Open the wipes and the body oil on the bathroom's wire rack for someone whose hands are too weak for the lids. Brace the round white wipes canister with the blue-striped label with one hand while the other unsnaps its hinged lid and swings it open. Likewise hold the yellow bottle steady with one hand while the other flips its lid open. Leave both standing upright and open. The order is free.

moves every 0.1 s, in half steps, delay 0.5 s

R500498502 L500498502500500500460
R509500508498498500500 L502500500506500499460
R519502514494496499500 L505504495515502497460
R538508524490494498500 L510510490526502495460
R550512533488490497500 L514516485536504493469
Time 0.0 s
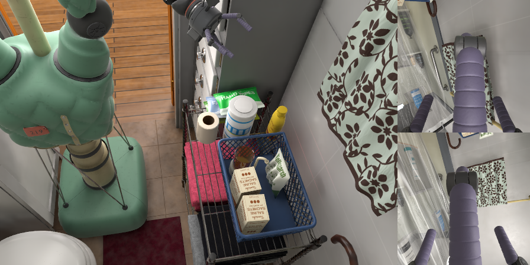C557 R399636312596527497494532595102e318561374 L534648416573525437558527577102e460554431

R561514540484488497500 L516520483544506493500
R564516543484488497500 L516522481548506494500
R566518543482486496500 L518522481550508494500
R566516543484486497500 L518522483550510496500
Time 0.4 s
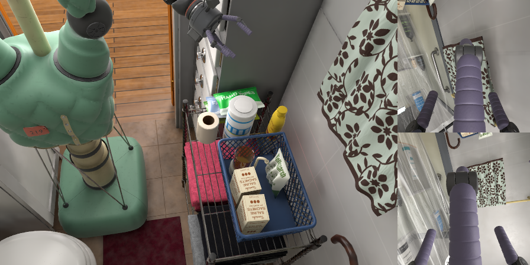C557 R401636313596527498493533594102e319561374 L534648416573527437558523578080e459554431

R566516545484486497500 L518522483550512496500
R566516545482488496500 L520522484547514498500
R568516545482488496500 L519522486547516498500
R568516545482488496500 L521522486547518500500
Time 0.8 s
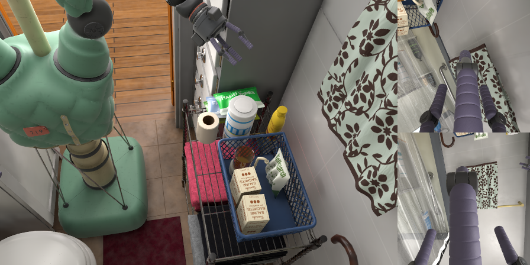C557 R410639318597525502488541590102e322562372 L537652413573538443561502579058e455553429

R566516543482486496500 L521522488547520500500
R566518543483486494500 L521522488547522502500
R566518543485486495500 L521524488545522501500
R566518545484488497500 L522522491544524503500
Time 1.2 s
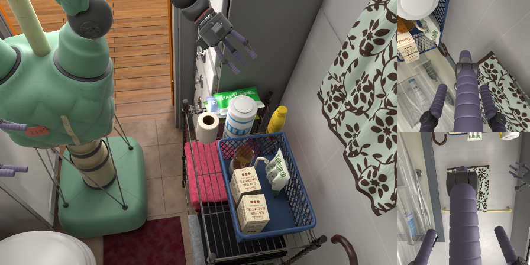C557 R421642325597524507482549585102e327563369 L540656410570551450566480573058e450552430

R566516545484488497500 L523524491542526503500
R566516545482488496500 L524524493542528505500
R564516543482486496500 L526522493540530505500
R564518543482486496500 L526524495540530506500
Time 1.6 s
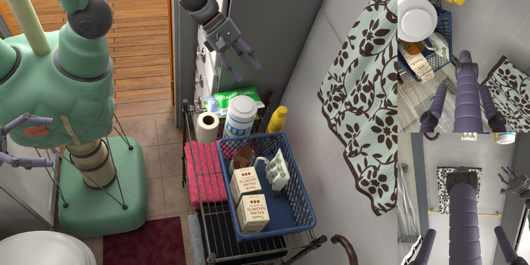C557 R432645331597522512477558578102e333565367 L543660407565563458573463557058e451552432

R563516542484488497500 L526522495538530506500
R559516539484488497500 L523522497534530505500
R553514538487490495500 L521518496529528506500
R546510532489490496500 L519516498525526505500
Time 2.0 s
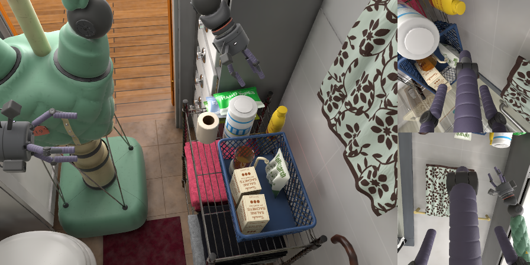C557 R443648338596522517473565571102e340568364 L547664405558574465581454536058e456552433

R539508529491492496500 L516512499522522505500
R535508526490492498500 L515510499520520504500
R533508526490494498500 L514510501518520504500
R537510528488492497500 L516512501519524506500
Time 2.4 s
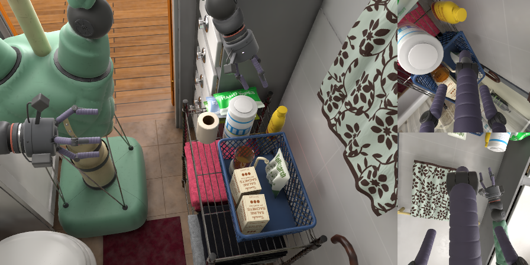C557 R453651344595522522469571563102e348570363 L551668405550582472587451512058e465550433

R543510530488492497500 L518514502521526509500
R548512533486490497500 L522516503525530509500
R556514537486488497500 L525520505527534510500
R559516539484488497500 L527522506527538510500
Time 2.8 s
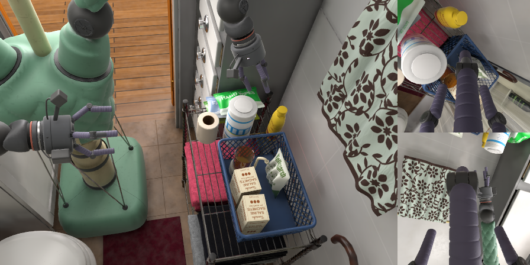C557 R460653349594522525467575557102e354572362 L554671404544587476589454496058e473550432

R563516542484488497500 L529524506526540512500
R562516544482488496500 L529522506524542513500
R562516544483488494500 L531522509524544513500
R562516544483486494500 L531522509522544513500
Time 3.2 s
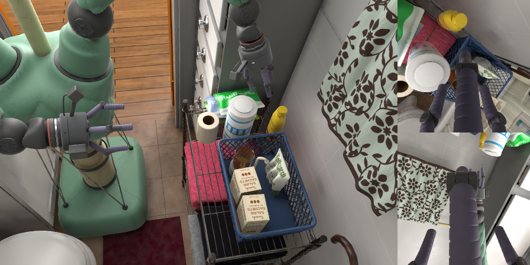C557 R467655353593522528466579551102e360574362 L557674404537591480589460477058e478552431

R564518544485486495500 L531522509519544514500
R564516543484486497500 L531524509517544514500
R564516543484488497500 L532524511517546516500
R562516544482488496500 L534524511515546516500
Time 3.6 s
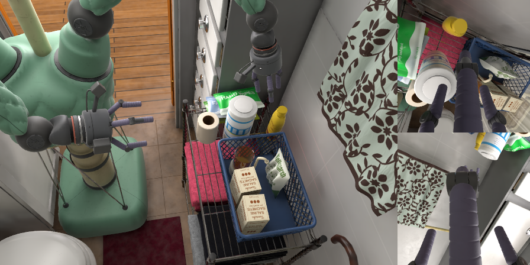C557 R478659360592523533464584541102e369577363 L562678404527595486583470453058e486556429

R562516544482488496500 L534522513513546515500
R562516544482486496500 L534524513511546515500
R563516542483486494500 L534524513512548513500
R557516539485488495500 L532522513510544512500
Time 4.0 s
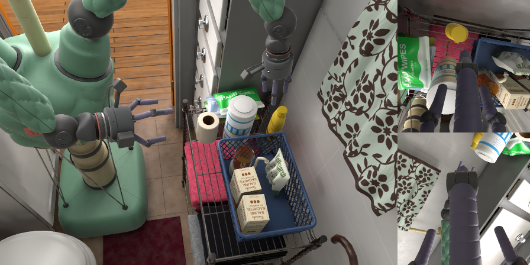C557 R488662366589524538463588531102e379581364 L568682405516598492571483432058e494562427

R548514533488492497500 L528516512508536510500
R532506523490494498500 L518510510505524507500
hold
R505498507
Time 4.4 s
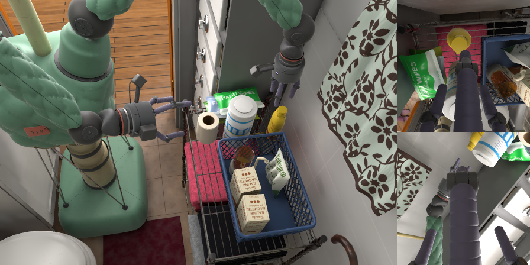C557 R499665373587526542463591519102e387585367 L573686407506600496552494415058e502570426

hold
hold
hold
hold
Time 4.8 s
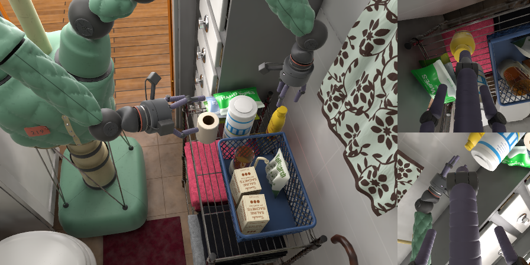C557 R507667378585528544464593511102e395588369 L578690409500600500535500406058e508576424

hold
R495494503 L495494503
L495492503
R495494503
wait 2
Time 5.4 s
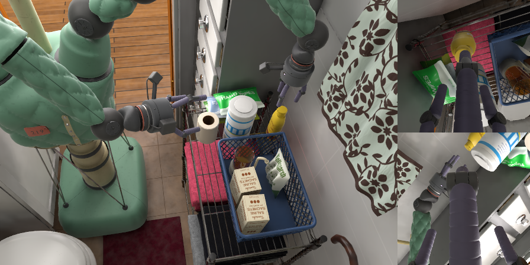C557 R507667378585528544464593510102e395589370 L578690409500600500534500406058e509577424

hold
L502510500500494500500
L506526501500486500500
L510546500500476500500
R498496502 L512556501500474498500
L510558500500478498500
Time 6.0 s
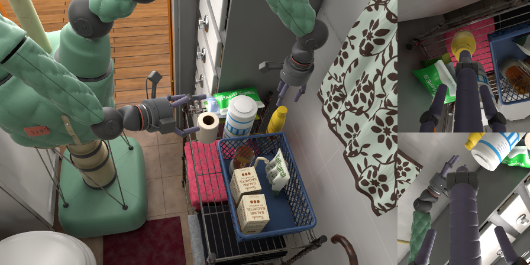C557 R507667378585528544464593510102e395588370 L578689409500600500534500406058e508577424

L506554501500484498500
L502542502
L498528502498496500500
L498514502
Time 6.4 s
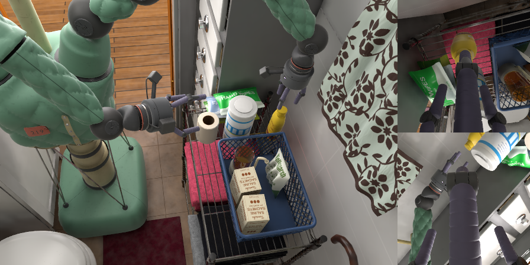C557 R507667378585528544464593510102e395588370 L579694409499600500541500409058e510579424

hold
L498500502
hold
hold
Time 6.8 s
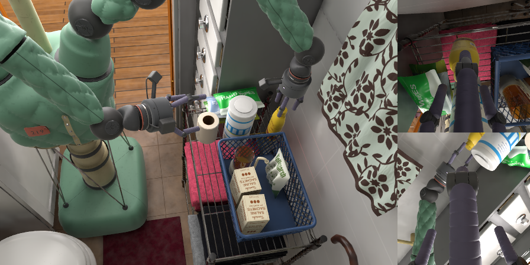C557 R507667378585528544464593510102e395588370 L581703409500600501549500413058e514585423

L498496502500500500460
L498496502500500500460
L498496502500500500460
L498496502500500500460
L498496502500500500460
hold
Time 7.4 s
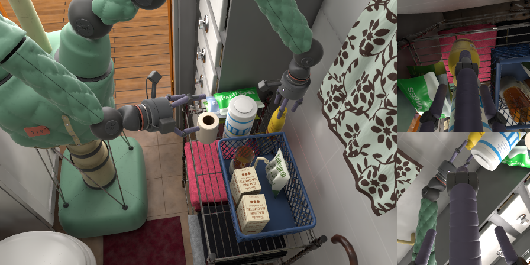C557 R507667378585528544464593510102e395588370 L581704409500600500549500413058e515586423

hold
hold
hold
hold
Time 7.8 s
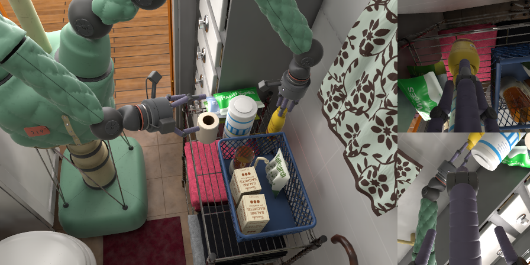C557 R507667378585528544464593510102e395588370 L581704409500600500549500413031e515587423

R501498504495498495500 L498482502
R503500507490496490500 L498462502
R508500512483492482500 L498424500500502498500
R509500514476490477500 L498390500500504498500
R511502515473488474500 L498366500498508498500
R511502515471488473500 L498358502497514497500
R513504515471488471500 L498356502497520497500
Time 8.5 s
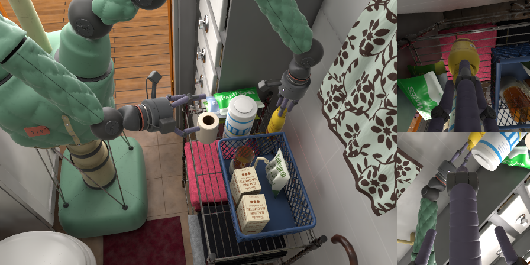C557 R507667378585527545465593509102e395588370 L580704409500600500549500413031e515586423

R513504517471488471500 L498356502497524495500
R513504517473488472500 L498356502495528495500
R513502515473488474500 L494356501495530495500
R513504515473488474500 L482364498493534492500
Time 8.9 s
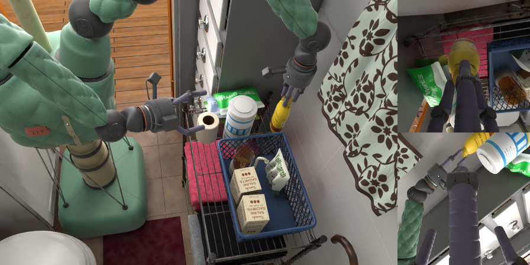C557 R509668380586523546477597496102e397592370 L581688409501600500547499412031e510579424

R513502515471488471500 L462374496493538492500
R511504517471488471500 L432404492492542490500
R511502517471488471500 L403436487492544490500
R511504517471488473500 L381468485491544492500
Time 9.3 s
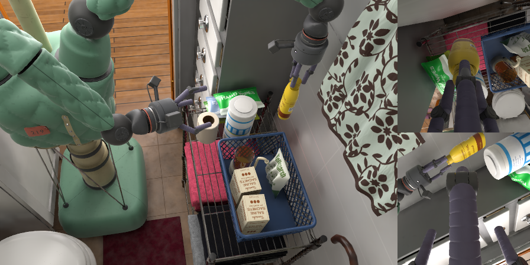C557 R511669382586517549492598480102e399596371 L581666409503600497535496406031e501569426

R513504515471488473500 L368486484491544492500
R513504515471488473500 L363496483491546492500
R513502515473488472500 L361500482491546492500
R511502515473488474500 L359502482492546490500
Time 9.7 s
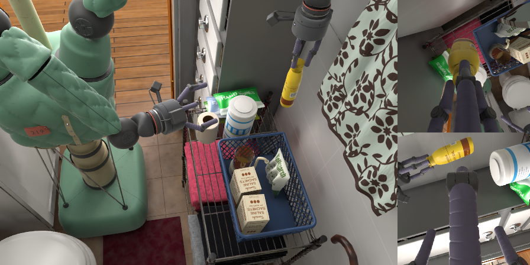C557 R514670385584512552509593465102e402601371 L574648408507599492514491401030e490560428

R511502515474488476500 L363502483491544492500
R515502517481492482500 L384502487493536492500
R522500521 L412500491495528495500
R534500530 L448498495
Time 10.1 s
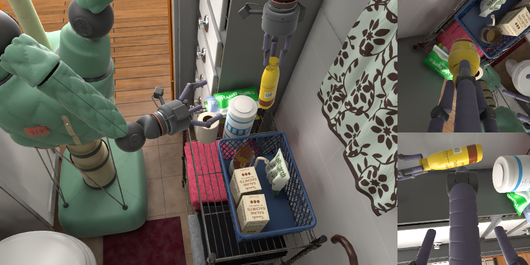C557 R516671387582508557525584452102e404606372 L554646405510599486489487401030e473550432

R549500537
R556500543
R558500545
R549498539
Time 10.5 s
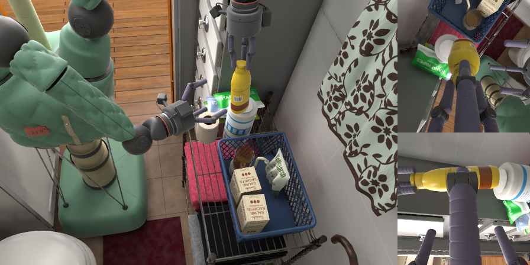C557 R519672389579506561538573444102e407610372 L534647402511597480466484407030e456544436

R536498530
R521498519
hold
hold
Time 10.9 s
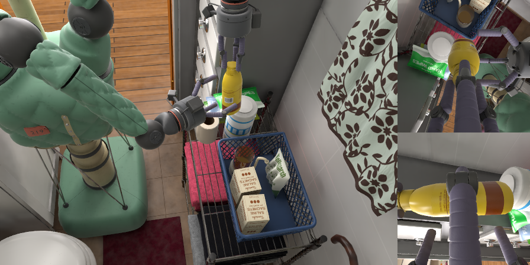C557 R527672395579505561539572443102e412614376 L530647401510597479461484409030e452543437

hold
hold
R498496502500500500460
R498496502500500500460
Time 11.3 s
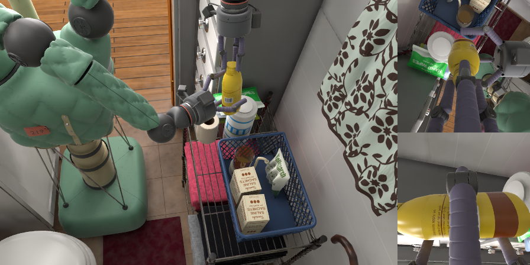C557 R533673399579505561539572443102e416617379 L530647401510597479461484409030e452543437

R498496502500500500460
hold
R498496502500500500460
R498496502500500500460
R498496502500500500460
R498498502500500500490
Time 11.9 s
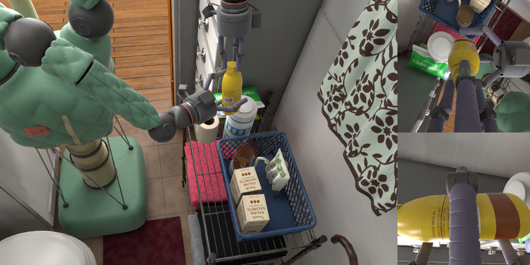C557 R533673399579505561539573443102e416617380 L530647401510597479461484409030e452543437

R498498502500500500490
R498498502500500500490
hold
hold
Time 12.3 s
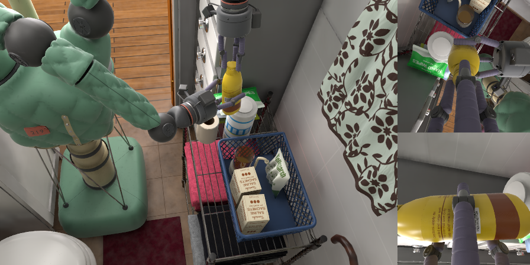C557 R533673399579505561539573443059e416617380 L530647401510597479461484409030e452543437

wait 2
L498490498
L503486497502500502500
L503480495505500505500
L503478495507500506500
L502476498510502508500
R495504505 L500476500512502511500
L500476500515502514500
L500480500519500514500
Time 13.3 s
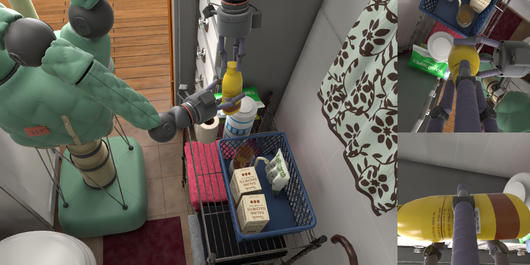C557 R533672399579505561538573444059e416617380 L530647401509597479461484409030e452543437

L500486502525502518500
L498492502528502520500
L497498503530502523500
L497500503528502520500
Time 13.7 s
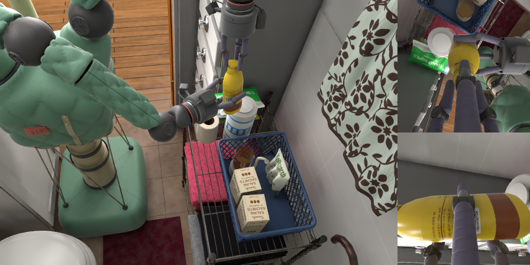C557 R534671399580505560538573443058e416616380 L530645400504599486461489408031e455544437

L495500503521502515500
hold
hold
hold
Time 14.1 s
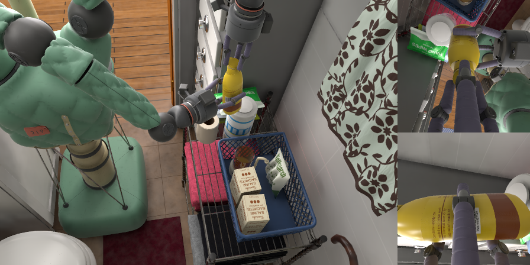C557 R533672399580505560539573443058e416617380 L531644400493600500461497408031e462545435

hold
L497500503504500501528
L497500503505500503500
L498502502
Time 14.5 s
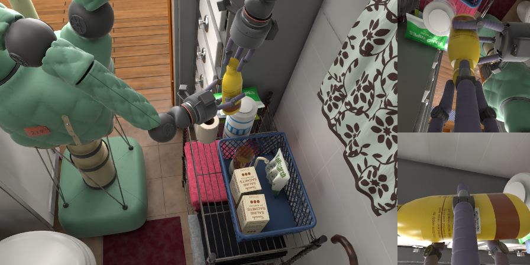C557 R533673399580505560539572443059e416617380 L531645400485598510461504408030e469548432

L498500502505502503500
hold
L496498501500500500500
L495498503495490497500
L495496503489480496500
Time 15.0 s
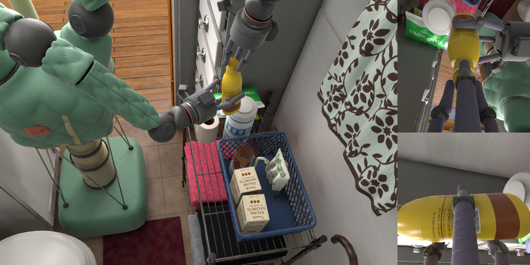C557 R533673399579505561539573443058e416617380 L531645400484598512461505408031e470548431

L495496503483470492500
L495496503477464491500
L493496503475460491500
L493496503473458490500
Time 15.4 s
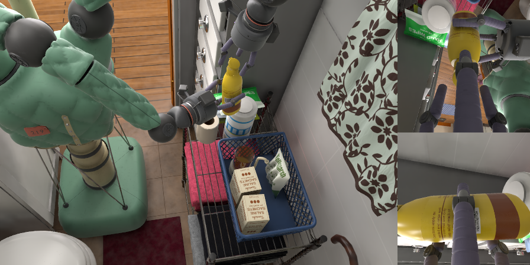C557 R533673399579506561538573443058e416617380 L531645400483598514460506408059e472549430

L495494503473456490500
L497494503473456490500
L497494503473456490500
L497494503473456490500
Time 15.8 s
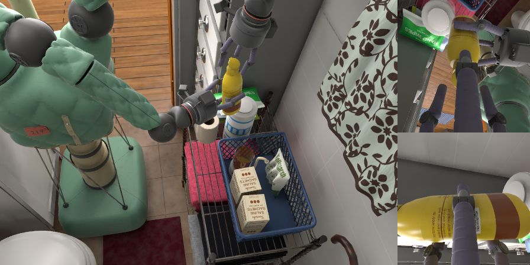C557 R533673399579505561538573443058e416617380 L530646400485599504473500404059e468547432

L495494503475456491500
L495494503475458491500
L497494503476458489500
L497494503474458488500
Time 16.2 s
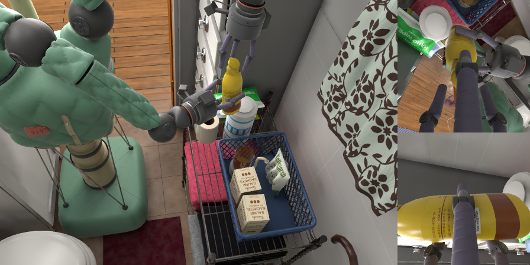C557 R533673399579505561538573443058e416617380 L530645400491599487496486401059e462545435

L497494505474456488500
L497494505473456490500
L497494505475456491500
L499494504475458491500
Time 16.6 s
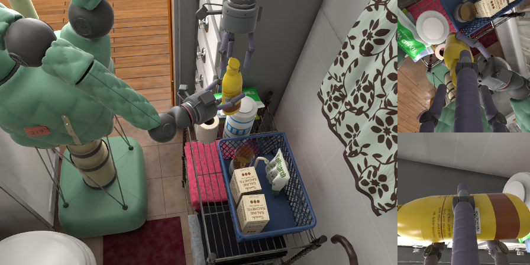C557 R533673399579505561538573443058e416617380 L530645401501596472518472406059e455544436

L502490498479464491500
L508486491483472492500
L514478485
L517470479
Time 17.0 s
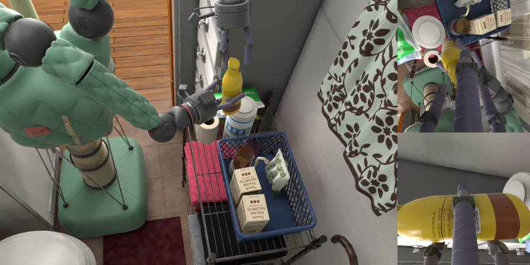C557 R533673399579505561538573443058e416617380 L530645401515591460537458417059e447542435

L520466476
L520466472
L523474470
L523482470
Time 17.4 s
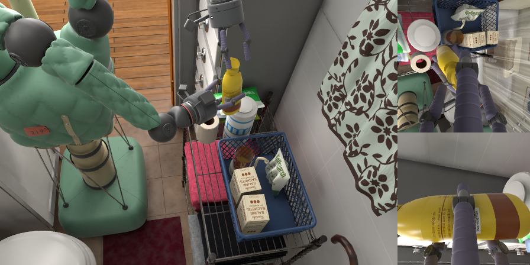C557 R533673399579505561538573443058e416617380 L530644401528585454551447432059e442542434

L518490475
L510496484500500500500
L498502500505500505500
L486508515512500511500
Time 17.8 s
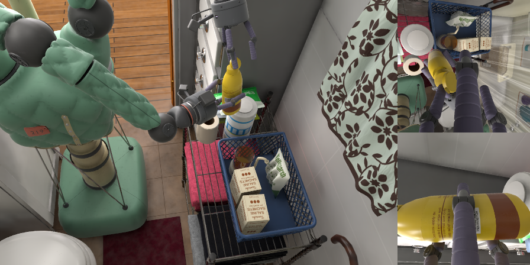C557 R533673399579505561538573443058e417617380 L534640397530583453553445435059e442542436

L473514529521500517500
L465520539528502522500
L464528543534502524500
L466534542533502526500
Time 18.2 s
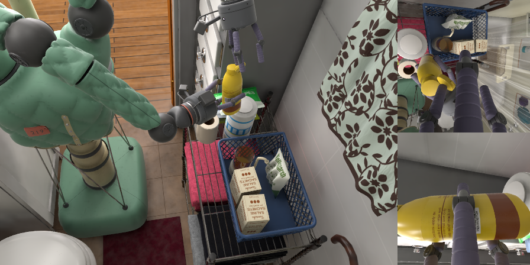C557 R533673399579505561538573443058e416617380 L537638393530583454553445435059e445542437

L475540529528502520500
L484544517519500514500
L492538507
L496528499505500503500
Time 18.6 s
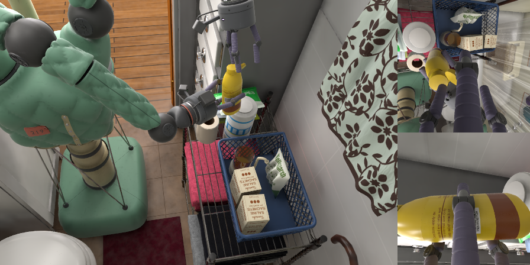C557 R533673399579505561538573443058e416617380 L534640396523589461556455430059e446542437

hold
L496506499
L498500502
hold
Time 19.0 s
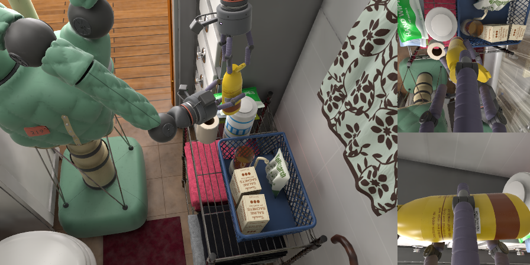C557 R533673399579505561538573443058e416617380 L530647401511596476560474424059e451543437

hold
hold
L498496502500500500460
L498496502500500500460
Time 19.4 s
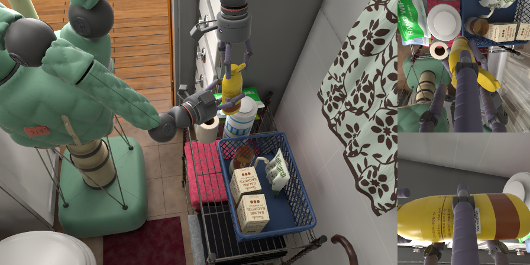C557 R533673399579505561538573443058e416617380 L530651400510597478560477424059e454544437

L498496502500500500460
L498496502500500500460
L498496502500500500460
L496496501500500500468
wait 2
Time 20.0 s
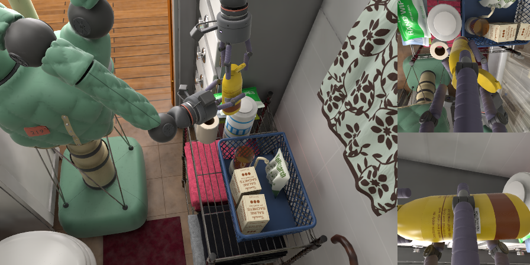C557 R533673399579505561538573443058e416617380 L530651400510597478560477424057e454544436

hold
hold
R497496503498500500540
R497496503498500500540
R497496503498500500540
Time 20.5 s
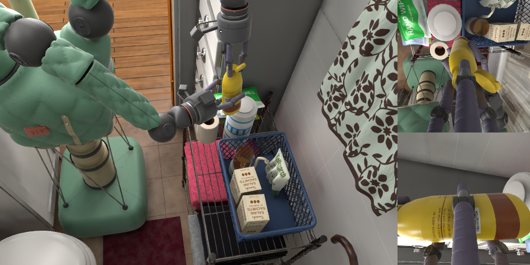C557 R533673399579505561538573443058e416617380 L530651400510597478560477424031e454544436

R497496503498500500540
R498496502500500500540
R498498502500500500527
hold
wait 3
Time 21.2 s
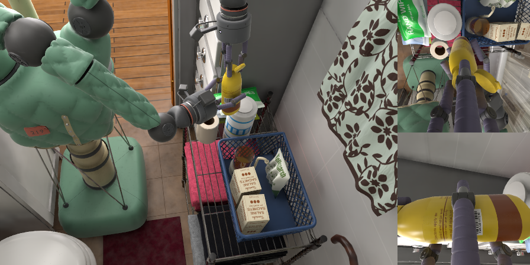C557 R533672399579505561539572443075e416617380 L530651400509597478560477424031e454544436

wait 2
R489496496 L505496507
R476496487 L519494518
R461498473498498502500 L546494526500494500500
R447504460493498503500 L579490531502482502500
R452520459485496505500 L604490529505470505500
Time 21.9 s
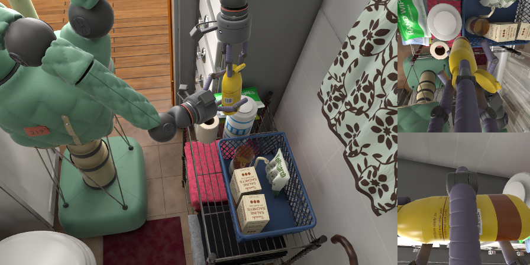C557 R533673399579505561539572443102e416617380 L530651400509597478560477424031e454544436

R467546464471494510500 L620490524507462508500
R487568477462490514500 L625490519509456508500
R503578486456488515500 L626488515509454508500
R511584494453488517500 L622490512509452508500
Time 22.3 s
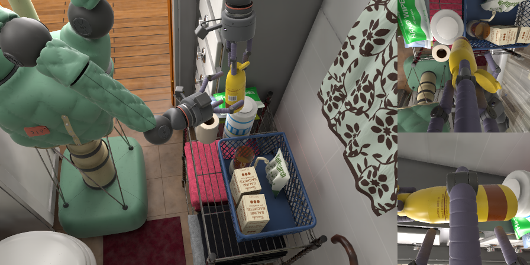C557 R530673397579506561538572443102e415616378 L534651403510597479561477424031e456544436

R517584498452490516500 L620492512509452508500
R517576498456490515500 L610508511509452508500
R515564497463492512500 L600530511509454508500
R509544498474494509500 L574562508507456506500
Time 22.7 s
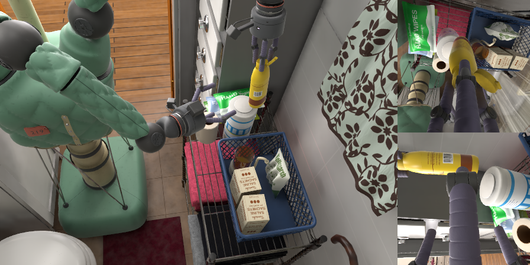C557 R525680391576519562537565434102e412614374 L553650406508598484577484438031e470548433

R504524501 L546592506507460506500
R500508502491500502500 L520614504505464505500
L505626505505468505500
L497632503505470505500
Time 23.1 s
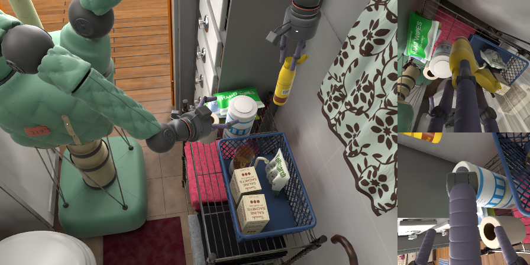C557 R528694390570541559537550422102e416618375 L572650408506599491591491459031e486557429

L495632503505472505500
L495628503505476505500
L495622503503482505500
L496610501502488502500
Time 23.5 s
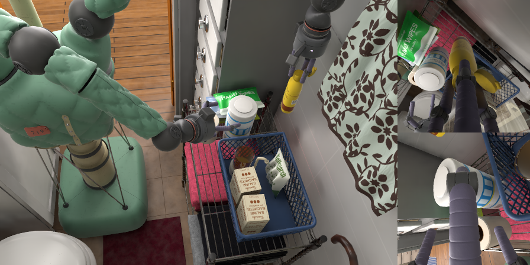C557 R529699390568548556537544418102e418619376 L581665408504600496598496480031e499566426

L498596502
L496578501
L496562501
L498544502
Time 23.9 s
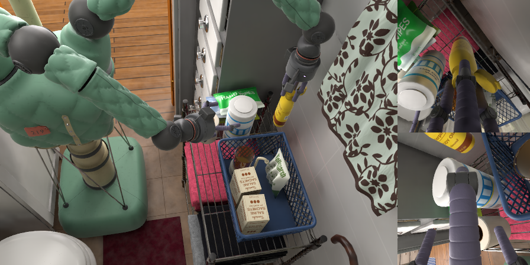C557 R529699390568548555536544418102e418619376 L581687409501600499600499495031e507576424

L498530502
L498514502
L498504502
hold
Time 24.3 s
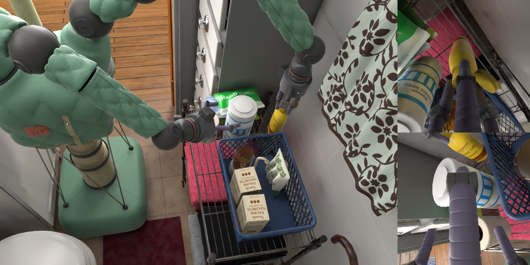C557 R529699390568548555536544418102e418619376 L581703409500600500600500499031e514585423

hold
L498500502500500500540
L498500502500500500540
L498500502500500500540
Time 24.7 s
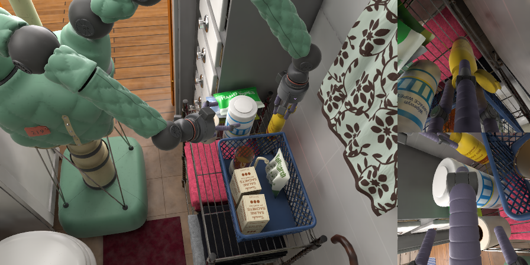C557 R529699390568548555536544418102e418619376 L581708409500600500600500499031e516589423

L498500502500500500540
L496500501500500500540
L498496502500500500532
hold
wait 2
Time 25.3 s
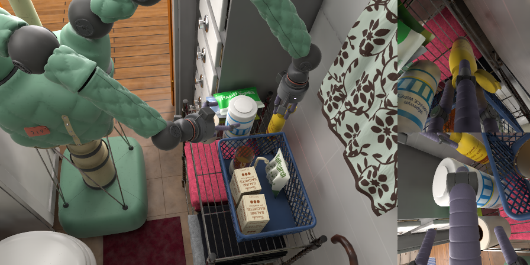C557 R529699390568548555536544418102e418619376 L581708409500600500600500499031e516589423

hold
hold
hold
L498488502
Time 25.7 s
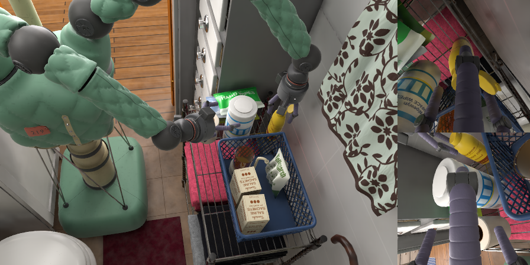C557 R529699390568548555536544418102e418619376 L581709409500600500600500499072e516589423

L498476502
L498450502
L496418501
L494392501500498500500
L490378500
L468390495500492500500
L437416488500482500500
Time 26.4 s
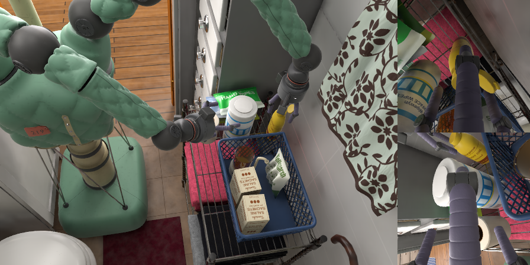C557 R529699390568548555536544418102e418619376 L581708409500600500600500499072e516589423

L408446482500472500500
L388474478500466500500
L378492476500464500500
L374502475500464502500
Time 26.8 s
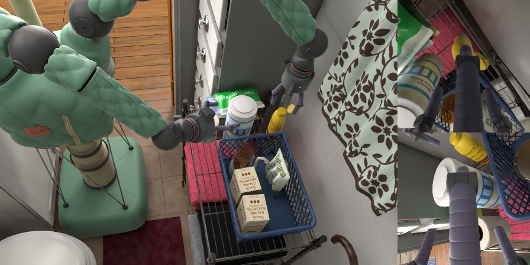C557 R529699390568548555536544418102e418619376 L580694409500600500600500499072e511580424

R498496502 L384504477500466502500
L402504481500472502500
L429502487500480500500
L459500493
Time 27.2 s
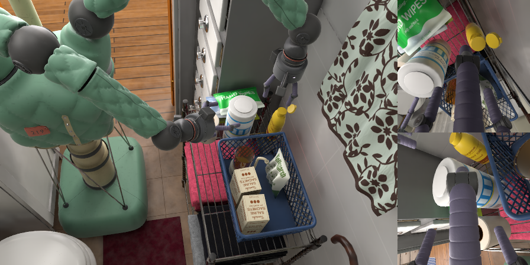C557 R529699390568548555536544418102e418619376 L569683406501600500599499512072e501569424

L480498498
hold
hold
hold
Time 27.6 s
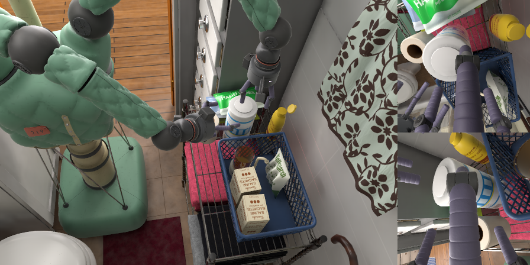C557 R529699390568548555536544418102e418619376 L551684402500600500595500530072e492562425

R504508509 L497504505
R513520517 L498514510
R521534525 L499526514
R529542529 L499534516500502502500
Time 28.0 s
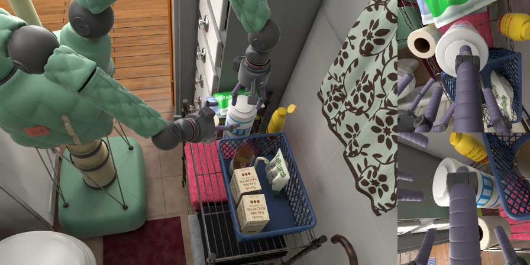C557 R529699390568548555536544418102e418619376 L546685401500600500594499535072e489560425

R530540531500500500500 L499536516
R528536531 L497534516
R527528528 L497528512
R525524526 L496520507
R520516521 L497514503
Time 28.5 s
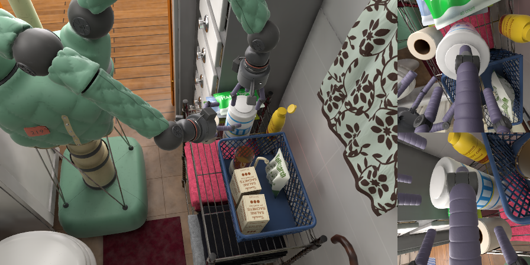C557 R531702392568549556536544418102e420622378 L546687402500600500594500535072e491561425

R513510515 L498508502
R508504510 L498504502
hold
R499498504
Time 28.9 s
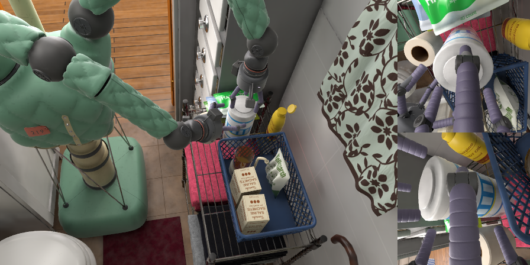C557 R536708396567549556536544418102e424630381 L546693404499600500594501534072e494564425

hold
hold
hold
L498496502498500500460
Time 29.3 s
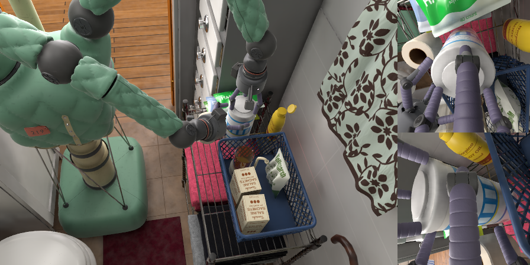C557 R539711399567549556536544418102e426634383 L546695404499600500594500534072e495565425

L498496502498500500460
L498496502500500500460
hold
hold
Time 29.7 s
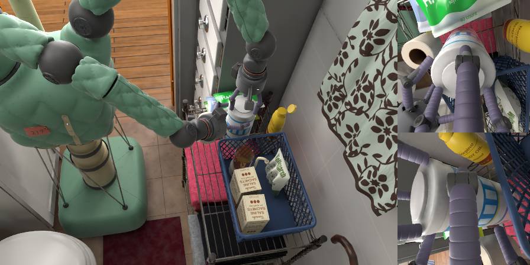C557 R539711399568549556536544418102e426634383 L546695404499600500594500534072e495565425

L498498502500500498460
L498498502500500500490
L498498502500500500490
L498498502500500500490
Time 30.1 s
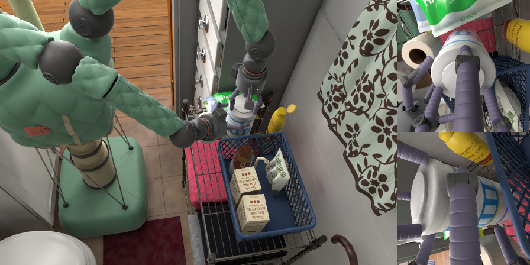C557 R539711399568549556536544418102e426634383 L546695405499600500594501534069e495565425

hold
hold
hold
hold
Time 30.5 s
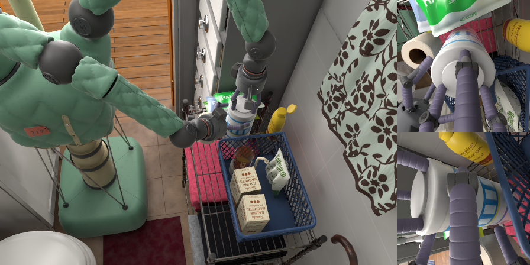C557 R539711399568549556536544418102e426634383 L546695404500600500594500534060e495565425

hold
R497498503500500500460
R499498506500500500460
R498500508500500500460 L500498500
R496500509
R492500509 L503498497
R489504512500498500490 L505498495502500502500
R487504514500498500490 L505496495503500505500
R486506515500498500490 L506496493505500507500
R484506515 L505494495508498510500
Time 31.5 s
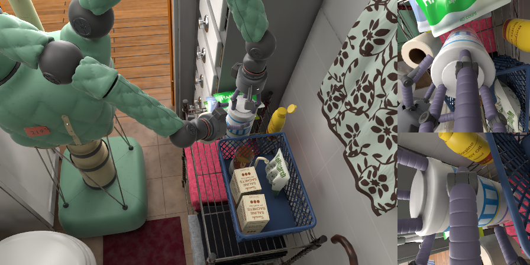C557 R539711400567549556536544418102e426634383 L546695404500600500594500534060e495565425

L505494495510498512500
L507494495512496513500
L508496493510498512500
R492504510 L508496493510498512500
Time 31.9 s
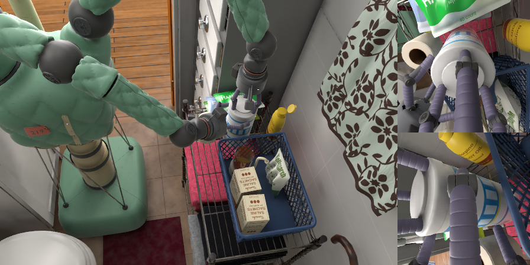C557 R539711400568548555535544418099e426634383 L546695404499600500594501533060e495565424

R494502509 L505494495512498513500
R497500505 L503494497513498515500
R498498502 L500492498515498517500
R498498500 L500492500515498517500
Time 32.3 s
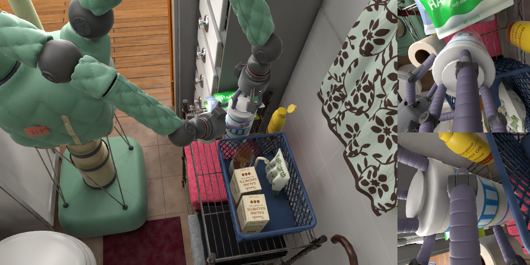C557 R539711400569548555535545417099e426634383 L546694404493600506594505532060e497567423

R498496498 L500492500515498517500
L498494502512500513500
hold
hold
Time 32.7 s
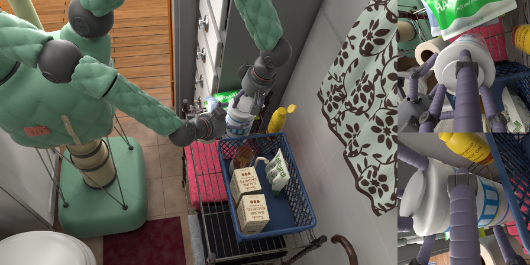C557 R539711400568548555535545418099e426634383 L546693404486598512594510533059e500569421

L497498503
hold
R500496498
L497498503502502502527
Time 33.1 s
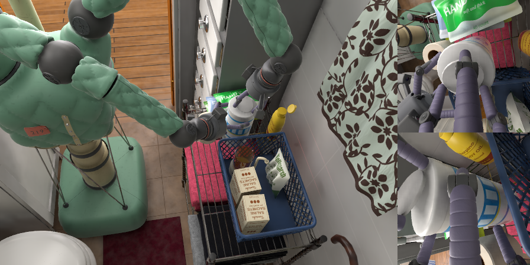C557 R539711400567548556536545418099e426634383 L547692404477595519592515536059e503573418

hold
L497498503503502503500
hold
L498498502
hold
L498494502500502500500
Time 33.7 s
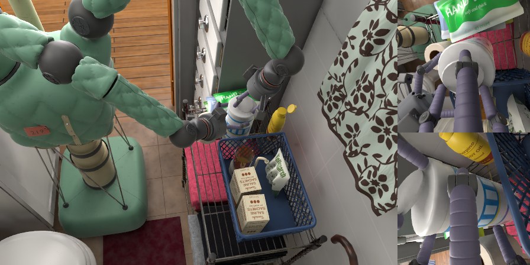C557 R539711400567548556536544418099e426634383 L547692404476595520592516536059e504573418

L498494502497510497500
L497494503493518492500
L497496503488528487500
L497496503485536484500
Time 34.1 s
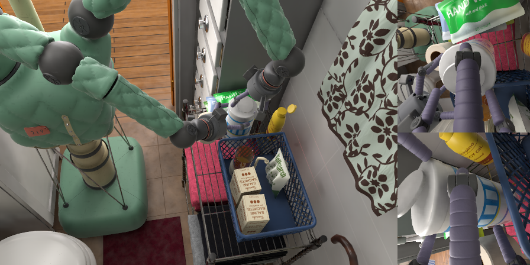C557 R539711399567548556536544418099e426634383 L547692404475594522592517536086e504574418

L497496503485540483500
L497494503484542480500
L497494503484542480500
L497494503484542480500
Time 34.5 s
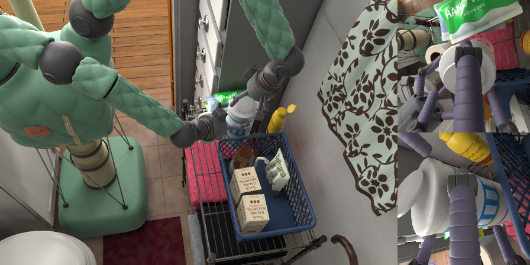C557 R539711399567548556536544418099e426634383 L547692404476595522594516531087e503573418

L497496503484542480500
L498496502484540480500
L498494502484542480500
L496494501484542480500
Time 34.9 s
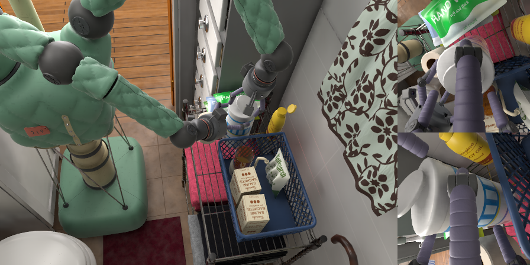C557 R539711399567548556536544418099e426634383 L547692404489598518599509511087e499568420

L495494503483542482500
L496494501483542482500
L496494501483542482500
L496494501484540480500
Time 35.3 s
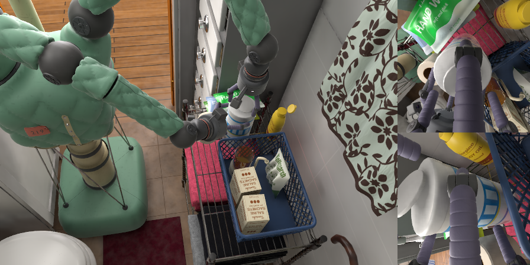C557 R539711399567548556536544418099e426634383 L547692404503599510599498487087e493564423

L496494501485536483500
L497494503487532485500
L500494502489528485500
L505494497491526486500
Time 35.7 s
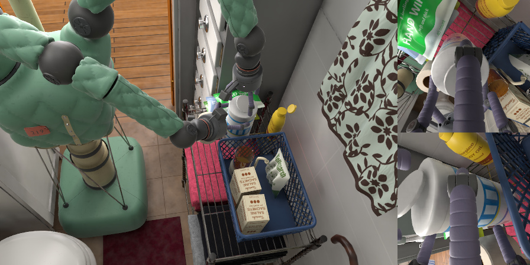C557 R539711399567548556536544418099e426634383 L546691404514599499593486465087e489561426

L515492489492524488500
L525484481494518490500
L530474474
L536464467
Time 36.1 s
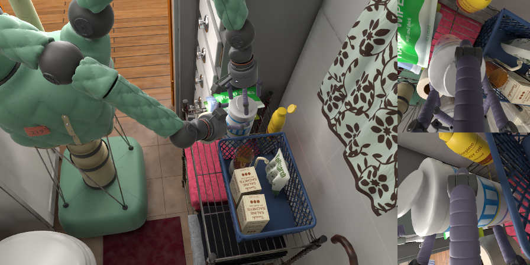C557 R539711399567548556536544418099e426634383 L546691404522597486582474449087e487559429

L541456464
L545458461
L545466461
L538476467
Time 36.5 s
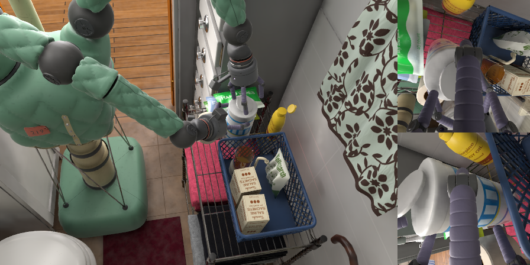C557 R539711399567548556536544418099e426634383 L548690403526594479573467440087e486559429

L528484475
L513490486
L506492493
L500494498
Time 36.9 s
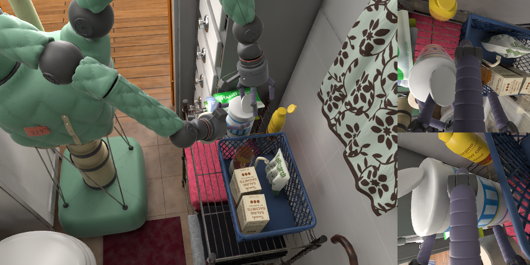C557 R539711399568549556536544418099e426634383 L554685397526594478571465439087e487558428

hold
hold
hold
R498496502500500500510 L490478508
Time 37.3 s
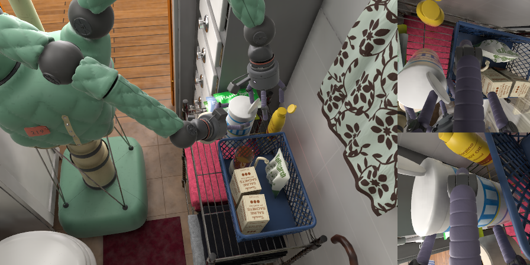C557 R539711399567549556536544418099e426634383 L560682393526594478571466439087e489559427

L480460516
L466434523
L455418529500500498500
L445410525504498493500
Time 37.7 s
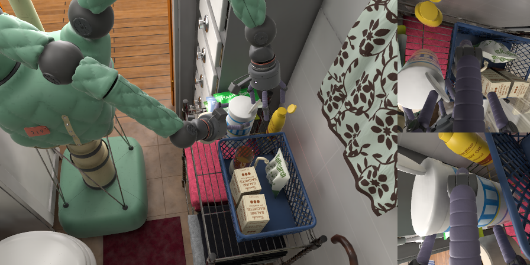C557 R539711399568549556536544418099e426634383 L560682392526594478571465439087e489559427

R496496501 L436410521506496489500
R487490495 L430412513507494485500
R477480485 L428414509508494481500
R459464471 L437426507508494483500
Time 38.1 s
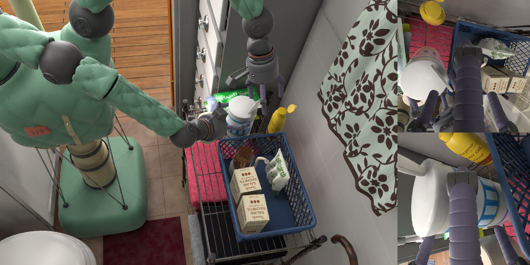C557 R539711399567549556536544418102e426634383 L557676395527594477571465439087e484556428

R444450457 L448442503507494487500
R435438449 L467462503504496493500
R432432446
R431428448
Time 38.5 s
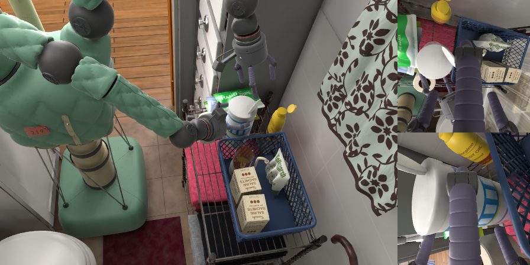C557 R539710399567548556536544418102e426634383 L547662398533592481570463440087e468548433

R433428449
R440436456
R452448465
R467466481
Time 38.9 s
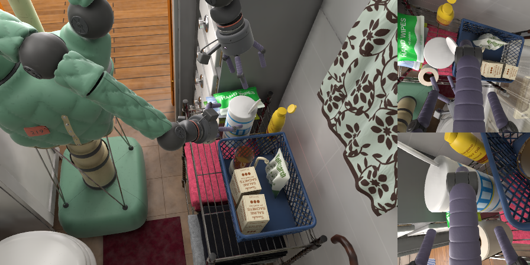C557 R531703392568548555536544418102e421625378 L540653398540590485569460440087e454545438

R484480490
hold
hold
hold
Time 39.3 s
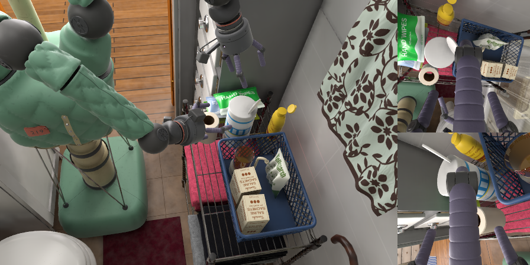C557 R521693384568548555536544418102e413613373 L540653398540590485569460440087e453544438

hold
hold
hold
hold
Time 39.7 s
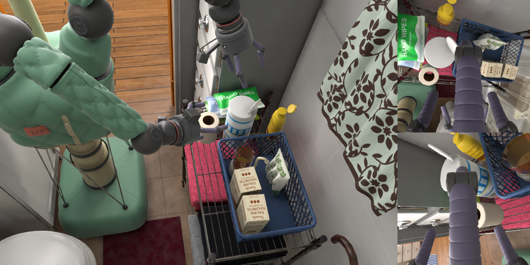C557 R518690382568549556536544418102e410609371 L540653398540590485569460440087e453544438

hold
hold
hold
hold
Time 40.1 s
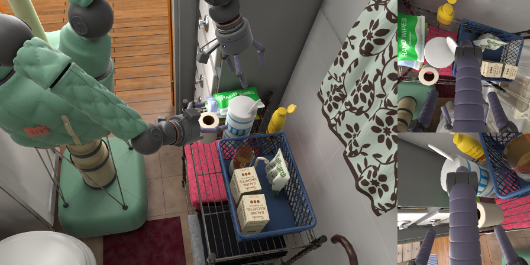C557 R518690382567549556536544418102e410609371 L540653398540590485569460440087e453544438

hold
hold
hold
hold
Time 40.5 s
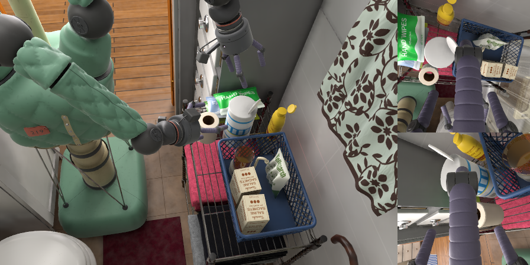C557 R518690382567549556536544418102e410609371 L540653398540590485569460440087e453544438

done
